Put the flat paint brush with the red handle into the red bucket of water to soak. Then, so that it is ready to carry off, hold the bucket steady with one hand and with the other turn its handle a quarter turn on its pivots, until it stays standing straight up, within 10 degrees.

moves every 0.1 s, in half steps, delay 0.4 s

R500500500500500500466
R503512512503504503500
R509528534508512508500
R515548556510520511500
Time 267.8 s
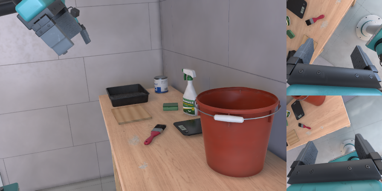C516 R458509393551583522502525403094 L432522508538592493424527441094

R519562571514526513500
R522568581517528516500
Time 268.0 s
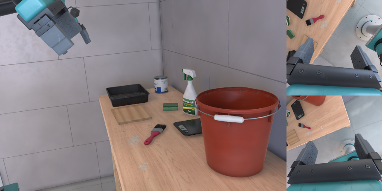C516 R458510394550583522501525403084 L432522507538592493424527441094

R521570583517528516500
R521570583517530516500
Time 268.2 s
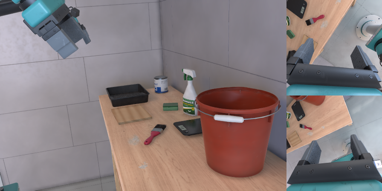C516 R460515400549585522493529405066 L432522507538592493424527441094

R522570581517530516500
R522568581517528516500
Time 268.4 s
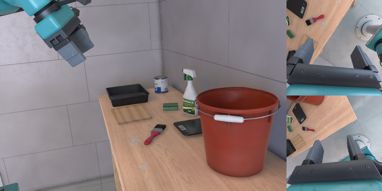C516 R462522409546586522481534408060 L432522507538592494424527441094

R521570583517528516500
R522570586517528516500
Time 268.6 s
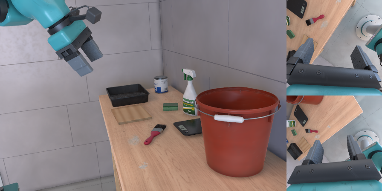C516 R464530418543587522468538413060 L432522507538592494424527441094

R522568581517528516500
R522568581517528516500
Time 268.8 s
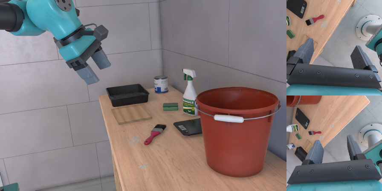C516 R467537427540589523457541420060 L432522507538592494424527441094

R522568581517528516500
R523568584517528516500
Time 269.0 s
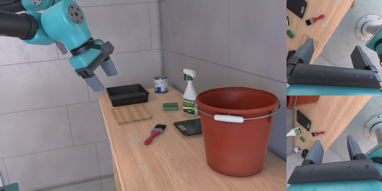C516 R469545436537589525446543428060 L432522507538592494424527441094

R523568584519530517500
R521566583518528514500
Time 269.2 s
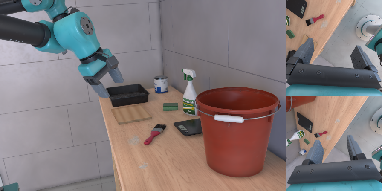C516 R472553445534590526436543437060 L432522507538592494424527441094

R523568584517528516500
R523570584517528516500
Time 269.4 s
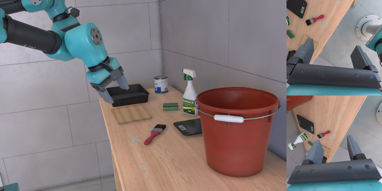C516 R474560454532590528426542447060 L432522508538592494424527441094

R523570582517530516500
R520568580518528514500
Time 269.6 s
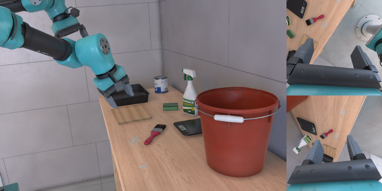C516 R476568463530590531419541458060 L432522507538592494424527441094

R522568581518528514500
R523570584517528516500
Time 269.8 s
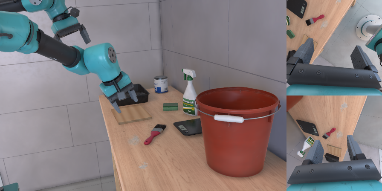C516 R479576472527590534412538470060 L432522508538592494424527441094

R524568585517528516500
R524564585518528514500
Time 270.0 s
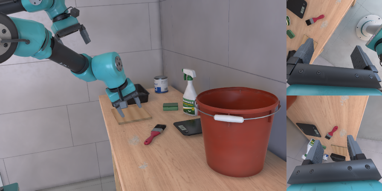C516 R481583481526589536408534482060 L432522508538592494424527441094

R524564585518530514500
R524566586519530517500
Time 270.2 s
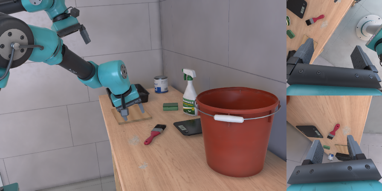C516 R484591490525589539404529495060 L432522508538592494424527441094

R523566584519528517500
R523570582517528516500
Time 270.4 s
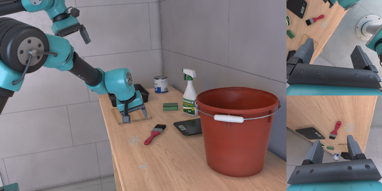C516 R486598499524588542403523507060 L432522507538592494424527441094

R521572577515526515500
R517566562512520512500
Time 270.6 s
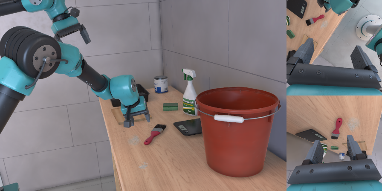C516 R489605509523586545403516519060 L432522507538592494424527441094

R510556542508512506500
R508536523506506502500
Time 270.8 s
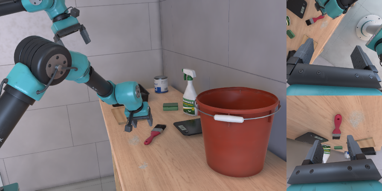C516 R491613518523585548405508530060 L432522507538592494424527441094

hold
hold
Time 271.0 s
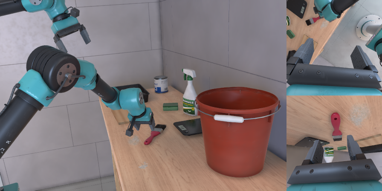C516 R493621525522584550408502538060 L432522508538592494424527441094

hold
R500500500
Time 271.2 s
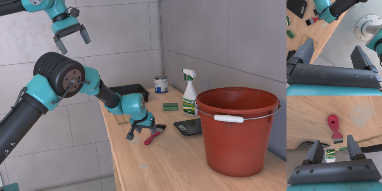C516 R494626528523583551409500541060 L432522508538592494424527441094

R500504500500500500490
R499520506
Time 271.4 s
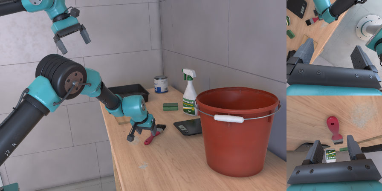C516 R494626528523583551409500541060 L432522508538592493424527441094

R502536512
R502538512
R503534508
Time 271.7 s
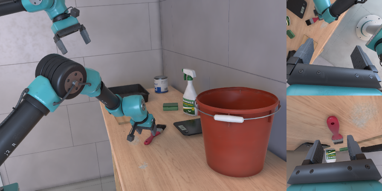C516 R494626528523583551409500541060 L432522508538592493424527441094

R503528508
R503526508
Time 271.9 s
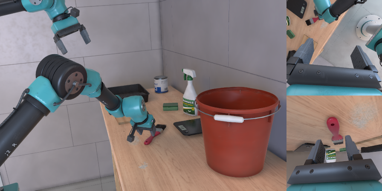C516 R494628529523583551409500541050 L432522508538592493424527441094

R502514505
hold
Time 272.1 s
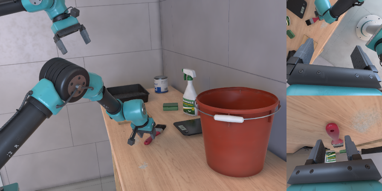C516 R494633530523583551409500541050 L432522508538592493424527441094

hold
R500500500500500500473
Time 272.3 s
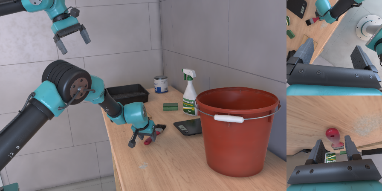C516 R494636531523583551409500541050 L432522508538592493424527441094

hold
hold
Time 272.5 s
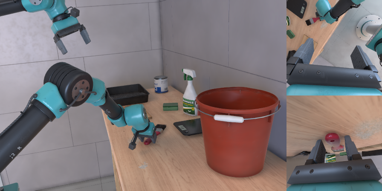C516 R495637531523583551409500541050 L432522508538592493424527441094

hold
hold
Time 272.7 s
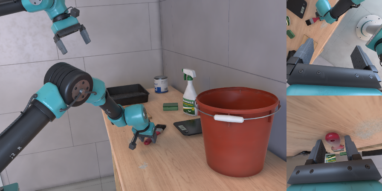C516 R495637531523583551409500541049 L432522508538592493424527441094

hold
R500500500500500500492
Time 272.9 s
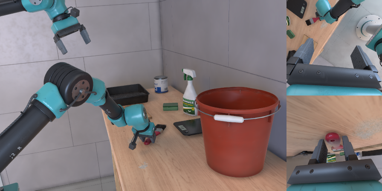C516 R495637531523583551409500541031 L432522508538592493424527441094

R502486496
R504462491499498497500
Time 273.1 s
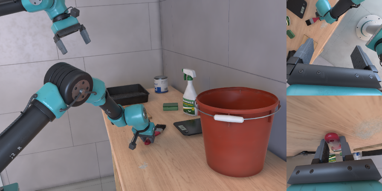C516 R495637531523583551409500541030 L432522508538592493424527441094

R513438480496498494500
R526424465493496491500
R537418455490494487500
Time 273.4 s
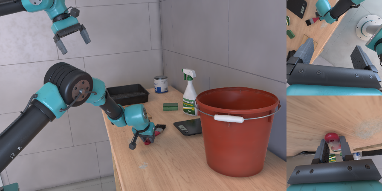C516 R495636531523583551409500541030 L432522508538592493424527441094

R541418450488492486500
R543420447488492486500
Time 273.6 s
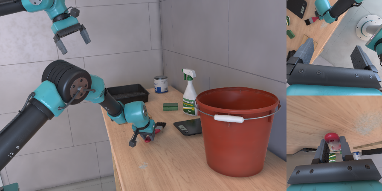C516 R496630529524583550408502540030 L432522508538592493424527441094

R543422445488492486500
R545422445487492486500
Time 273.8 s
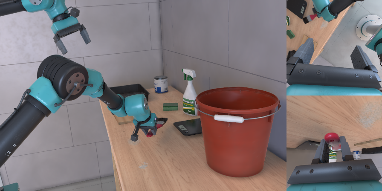C516 R500621524527584548408508538030 L432522508538592493424527441094

R545420445487494484500
R543422445487494484500
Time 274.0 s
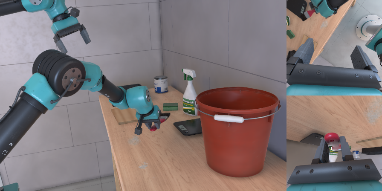C516 R504612518529584545407514534030 L432522508538592493424527441094

R545420445487494484500
R547420446487492484500
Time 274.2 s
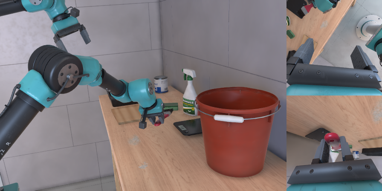C516 R509603512532585542407521530030 L432522508538592493424527441094

R549422447487492484500
R549422447489494484500
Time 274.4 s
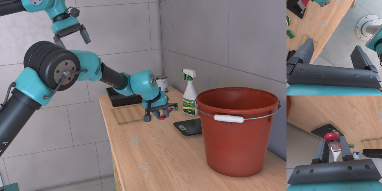C516 R514595506537584539408528527030 L432522507538592493424527441094

R551424448487494484500
R552426446487494484500
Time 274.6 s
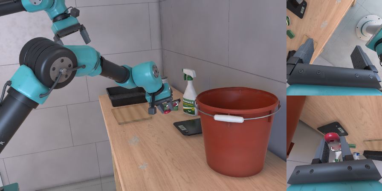C516 R519586500541584536409534523030 L432522508538592493424527441094

R553430447487492484500
R547438451488494486500
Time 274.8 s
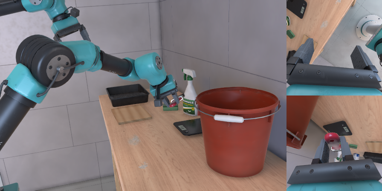C516 R524578495544583533410540519030 L432522508538592493424527441094

R536454463491496490500
R523472477
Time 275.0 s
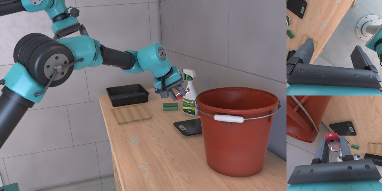C516 R530570489549582530413546514030 L432522508538592493424527441094

R510490491499498497500
R503498499
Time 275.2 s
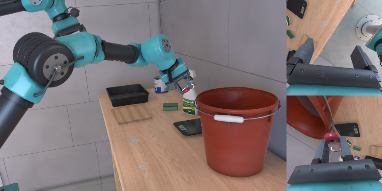C516 R535563483552581528415551510030 L432522508538592493424527441094

hold
hold
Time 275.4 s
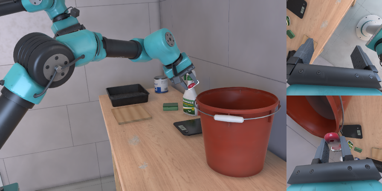C516 R538559480554580527416554508030 L432522507538592493424527441094

R510490491499500497500
R526474474493498495500
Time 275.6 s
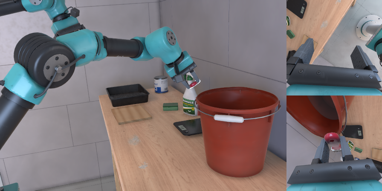C516 R539559480554580527416554507030 L432522508538592493424527441094

R543458455489494495500
R558444440486492492500 L500500500500500500460
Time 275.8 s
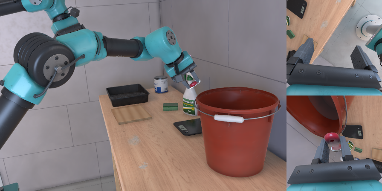C516 R538559480554580527416554507030 L432522508538592493424527441094

R565442430483492488500 L514506502503504497460
R567452426477492488500 L535516504507508494460
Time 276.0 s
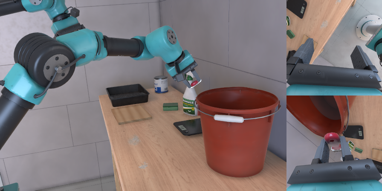C516 R541557478555579526417556505030 L432522508538592493424527441094

R561480435472490490500 L560526508510514491465
R550508454468486493500 L578534510514520487500
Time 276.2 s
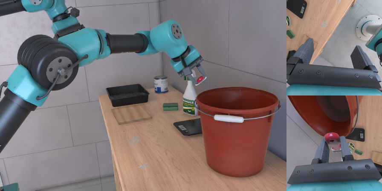C516 R547551471556579524418558500030 L432522508538592493424527441090

R538534477467484495500 L589540510518522484500
R528554495466482498500 L593542512521524483500
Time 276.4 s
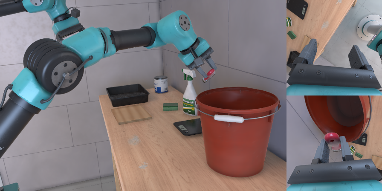C516 R554545463559579519421561492030 L435523508540592495423530444072

R519564506466482503500 L594542510519524482500
R513570514465482505500 L597542512519524482500
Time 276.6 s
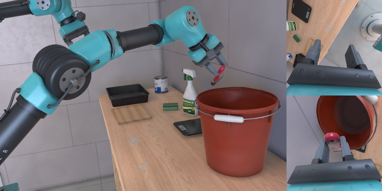C516 R560546458560579513423561481030 L443527509543590496421536451054

R508570517465484505500 L597542512519524482500
R504568517467486505500 L596540511518522484500
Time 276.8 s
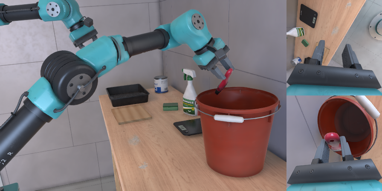C516 R563551457560580507426559468030 L453531510548588499419544461046

R504564515467486505500 L596542511520522485500
R505556513467488505500 L594540510521524483500
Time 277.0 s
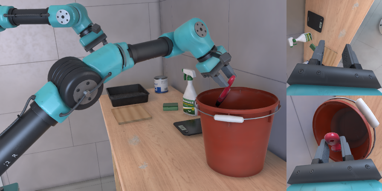C516 R565559458558581500427552455030 L464536512554584500419552472046

R505544513471492507500 L580532511516520483500
R503536512478494506516 L564526508512516488500
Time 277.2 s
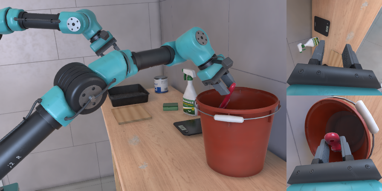C516 R565566460557582493429545445030 L474540513559581501420558482046

R501522507486496503500 L540514504508510492500
R501508503
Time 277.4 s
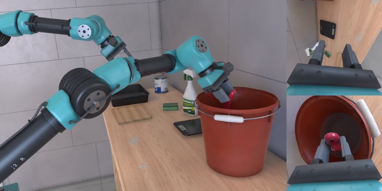C516 R566572461556582485431536437030 L484545514563578502423563494046

hold
hold
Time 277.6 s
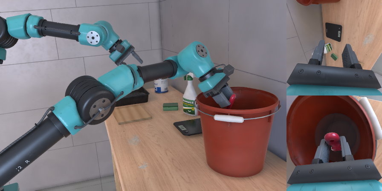C516 R566577463554582480432528432032 L491548515567574501426567501046

hold
L500500500
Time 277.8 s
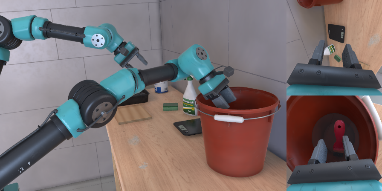C516 R566578463554581478433526431046 L493548515568574501426568504046

R501494498501502498494 L506502501501502498500
R502472496508506486500 L524508500504506495500
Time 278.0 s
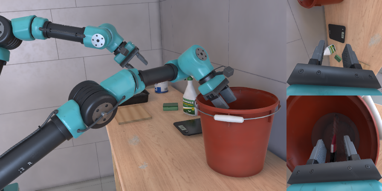C516 R566578463554581478432526431046 L493548515568573501427568504046

R498452490516510474500 L545514497508510492500
R488442482518512469500 L556516496510512491500
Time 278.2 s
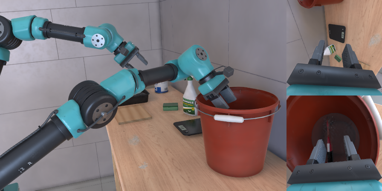C516 R566578463554581478432526431046 L493548515568573501427568504046

R481448479520512469500 L559516499510514491500
R475450476520512469500 L557514499511514490500
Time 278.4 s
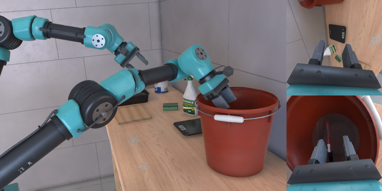C516 R566576463557579478432530433040 L496549515569572501428569506046

R466456468521512466500 L562518498512514488500
R456464461522514464500 L567520496512516488500
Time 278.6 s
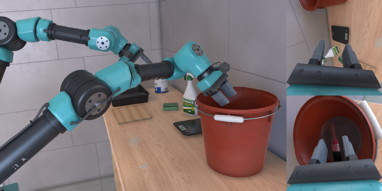C516 R565569461565573480434543439040 L502551515571570500430571512046

R451476457522514464500 L569520497512518488500
R451496457522514464500 L571520498512518488500
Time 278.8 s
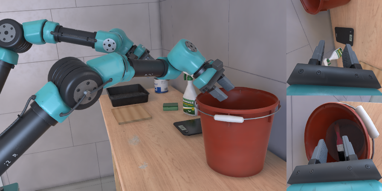C516 R563564459573567482437555445040 L508552515574568499434572519046

R452514455523514462500 L573520497514516488500
R452530455525512463500 L576522496514518487500
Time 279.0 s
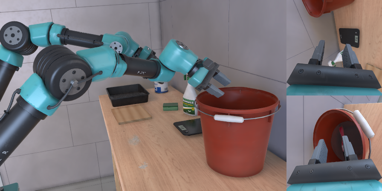C516 R558559454580557483442567454040 L515554514576564497438574526046

R454546456526510461500 L580524495515520485500
R458562460527512457500 L589526497515520485500
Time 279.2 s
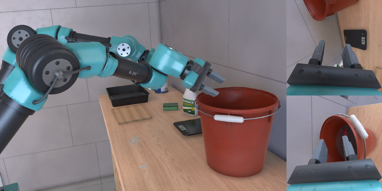C516 R552558450587547483450578462040 L523557514579561495444576533046

R473576473533512453500 L593528497516522483500
R488576486534510452500 L585528495516522483500
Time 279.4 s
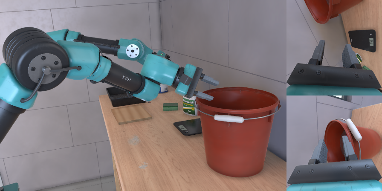C516 R547561445592536483461588472040 L531559514581558493450576541046

R510558498527508464500 L565526491512516488500
R519536506517504477500 L542520488505508493500
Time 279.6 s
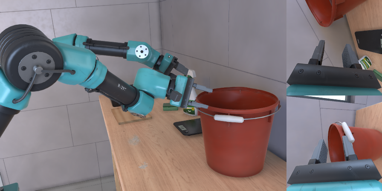C516 R542567440596523482474595482040 L541562513584554490457576549046

R513516506507502488500 L518512493
L505504498
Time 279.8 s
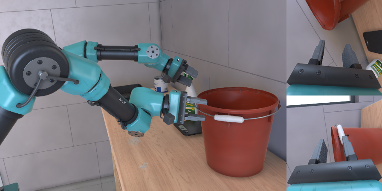C516 R540575439598508481491600496040 L550565513586549486466575557046

hold
hold
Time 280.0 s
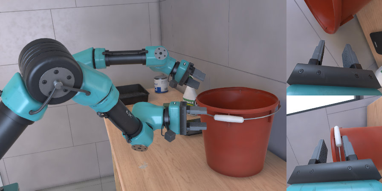C516 R542580440598500480501600503040 L555567512586548484470574560046

hold
hold
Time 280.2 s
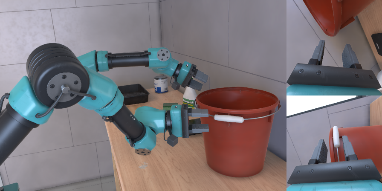C516 R543580440598498479503600504040 L556568512587547484470574560046

hold
hold
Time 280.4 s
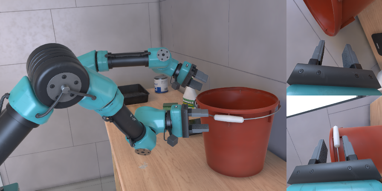C516 R543580440598498479502600503040 L556568512587547484470574560046

hold
R511500500 L510510491
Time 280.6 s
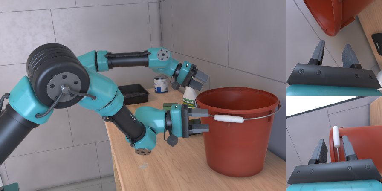C516 R543580440598498479502600503040 L556568512587547484470574560046

R521500502500498500500 L518520484
R525500502 L524526480
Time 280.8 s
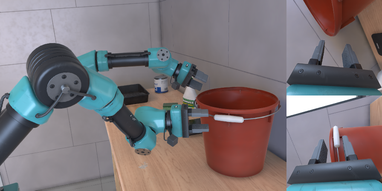C516 R543580440598498479502600503040 L556568512587547484470574560046

R524498504500498500500 L524524480501498498488
R524500504 L523526482
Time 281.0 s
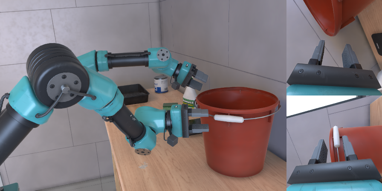C516 R544580440598498479502600503040 L556568511587547484470574560046

R521498502500498500500 L518520484500498500500
R512500503 L510512491
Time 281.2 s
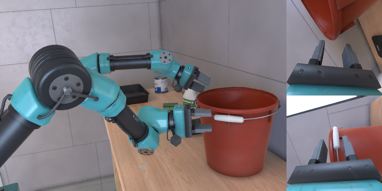C516 R546580440598498480502600504040 L559571509587547484470574560046

R504500500
hold
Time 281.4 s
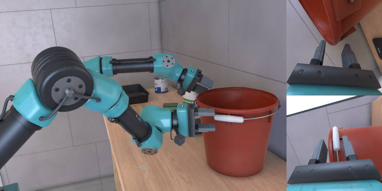C516 R549580440598498480502600503040 L562574507587547485470574560034

R500500500500500500482 L500500500500500500481
R500500500
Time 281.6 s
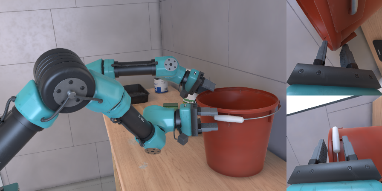C516 R551580441598499481502600503040 L563576505587547485470574560034

hold
L502494496
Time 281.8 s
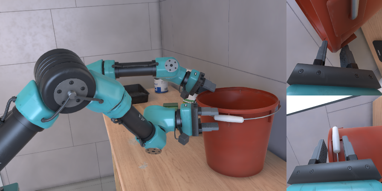C516 R551580441598499481502600503040 L563576505587547485470574560034

R500500500
hold
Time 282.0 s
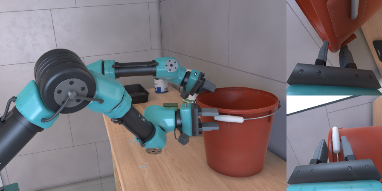C516 R551580441598499481502600503026 L563576506587548485469574560021

hold
R503488499494498504500
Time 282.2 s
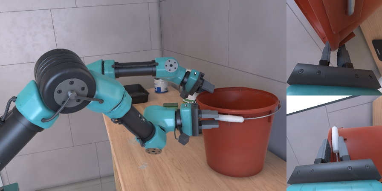C516 R551580441598499481502600503022 L563576506586548486468573560018

R503476497485496509500
R503468497480498511500
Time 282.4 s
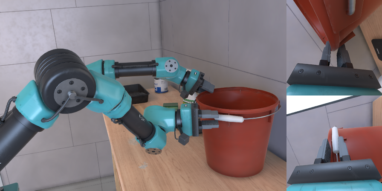C516 R551580441598499481502600503022 L563576506586549487468573560018

R504464502479498513500
R504458506479496513500
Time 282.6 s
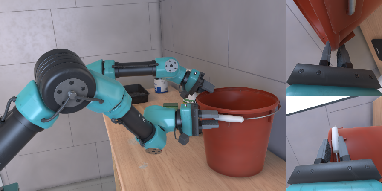C516 R551579441598499481501600502022 L563576506586549487468573560018

R505452509478494510500
R511444516478490510500
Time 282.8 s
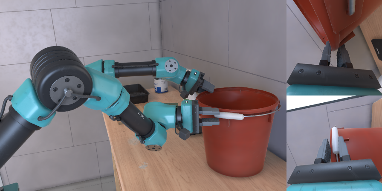C516 R551576440598502482497600494022 L563576506586549487468573560018

R520436524479484513500 L503498493
R528432536479478513500
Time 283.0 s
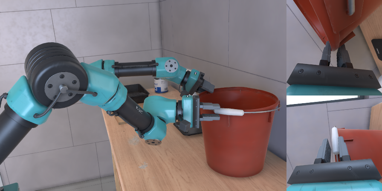C516 R552572441598506483492599486022 L563576506586549487468573560018

R532434547481474514500
R537444555484474513500
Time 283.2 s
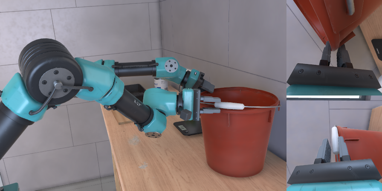C516 R553566442599508486489597478022 L563576506586549487468573560018

R541450561484472513500
R542458564485470515500
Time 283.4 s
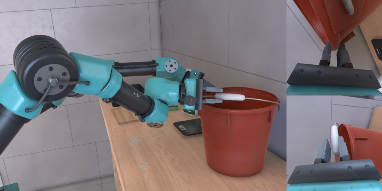C516 R556558446599512493486594469022 L563576506586549487468573560018

R538462562488470517500
R534474558489474515500
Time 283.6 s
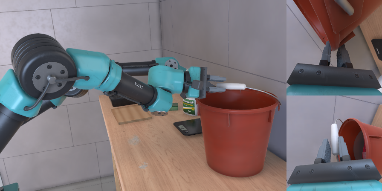C516 R560552452598517502485591462022 L563576506586549487468573560018

R528482551492478514500
R527488549494480515500
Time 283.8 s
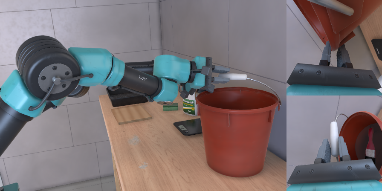C516 R564547459597523511484588455022 L563576506586549487468573560018

R523492543495482511500
R517498536494484508500
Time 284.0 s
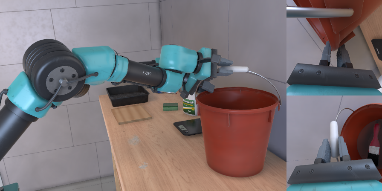C516 R568544465593530520484585450022 L563576506586549487468573560018

R509500519
R503502508499498502500
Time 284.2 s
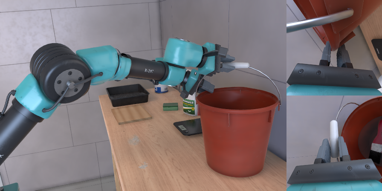C516 R571543471590535526483583447022 L563576506586549487468573560018

hold
hold
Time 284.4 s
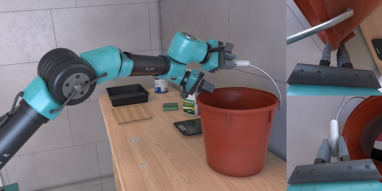C516 R573542475587539531484581444022 L563576506586549487468573560018

hold
R501500498500500500524 L503500493497502497528
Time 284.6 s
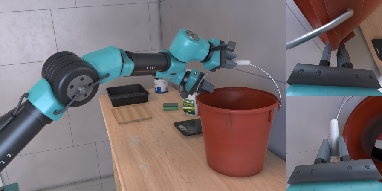C516 R573542476586539532484581444022 L563576506586549487468573560018

hold
hold
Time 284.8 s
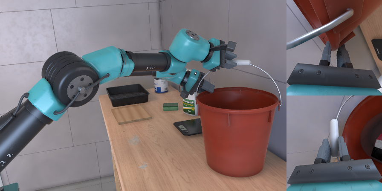C516 R573542476586539532484581444022 L563576506586549487468573560018

hold
R500500500 L499498502
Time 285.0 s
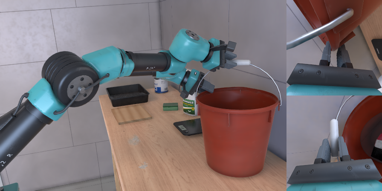C516 R573542476586540532484581444027 L563575506586548487468573560023

hold
R500500500
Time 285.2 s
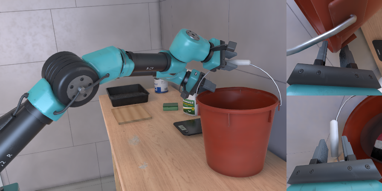C516 R574542475586539532484581444045 L563576505587548486469574560041

R486494496 L488494502
R468486488 L469482506
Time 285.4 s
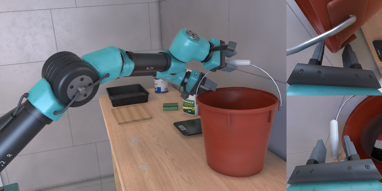C516 R573542475586539532484581444046 L563576505587547486470574560046

R451476481 L450472509
R447478477 L441474510
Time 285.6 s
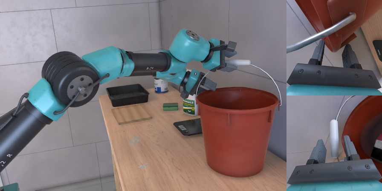C516 R573542475586539532484581444046 L563575506587547485470574560046

R440478468 L432474510
R437482460 L426476510
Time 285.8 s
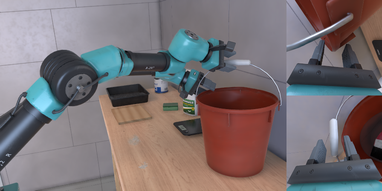C516 R570541474586539532484581444046 L560574506587547485470574560046

R433482449 L416480507
R427484438 L405482509
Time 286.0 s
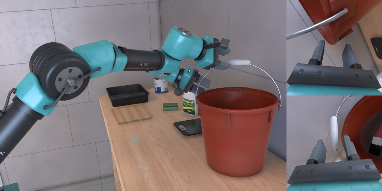C516 R565538472586539532484581444046 L554571507587547485470574560046

R431486438 L407484508
R445490450 L428490506
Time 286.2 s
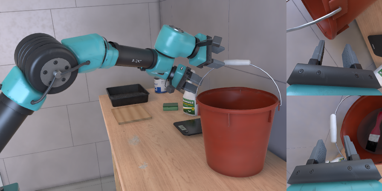C516 R558536468586539532484581444046 L546568508587547485470574560046

R468496473 L457496503
R487498490
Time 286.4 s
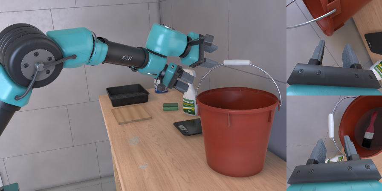C516 R550534461586539532484581444046 L536566509587547485470574560046

hold
hold
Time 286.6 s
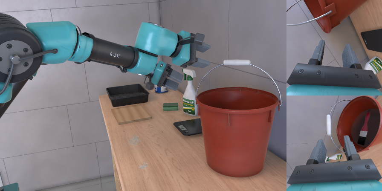C516 R544533455586539532484581444046 L527565510587547485470574560046

L500500500
R500500500
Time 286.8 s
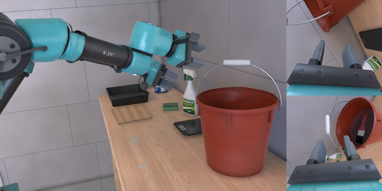C516 R542533454586539532484581444046 L525565510587547485470574560046

hold
hold
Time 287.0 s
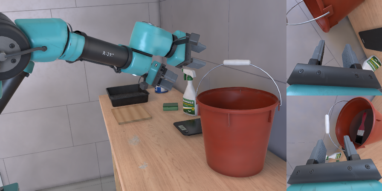C516 R542533454586539532484581444046 L525565510587547485470574560046

hold
hold
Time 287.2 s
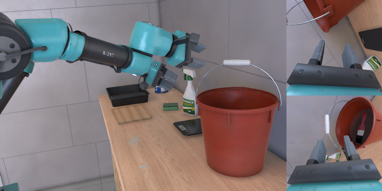C516 R542533454586540532484581444046 L525565510587547485470574560046

hold
hold
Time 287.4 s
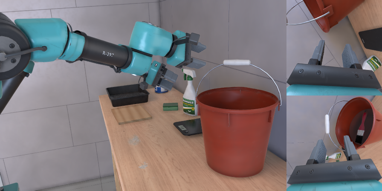C516 R542533454586540532484581444046 L525565510587547485470574560046

hold
hold
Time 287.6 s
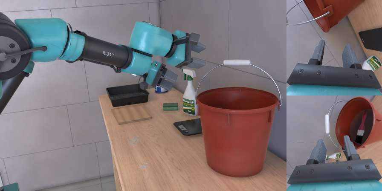C516 R542533454586540532484581444046 L525565510587547485470574560046

hold
hold
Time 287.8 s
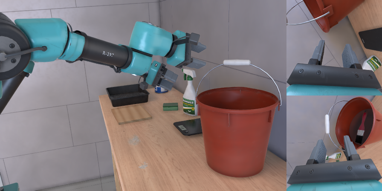C516 R542533454586540532484581444046 L525565510587547485470574560046

hold
hold
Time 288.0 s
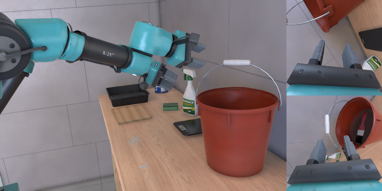C516 R542533454586540532484581444046 L525565510587547485470574560046

hold
hold
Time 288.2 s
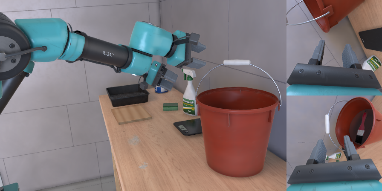C516 R542533454586540532484581444046 L525565510587547485470574560046

done
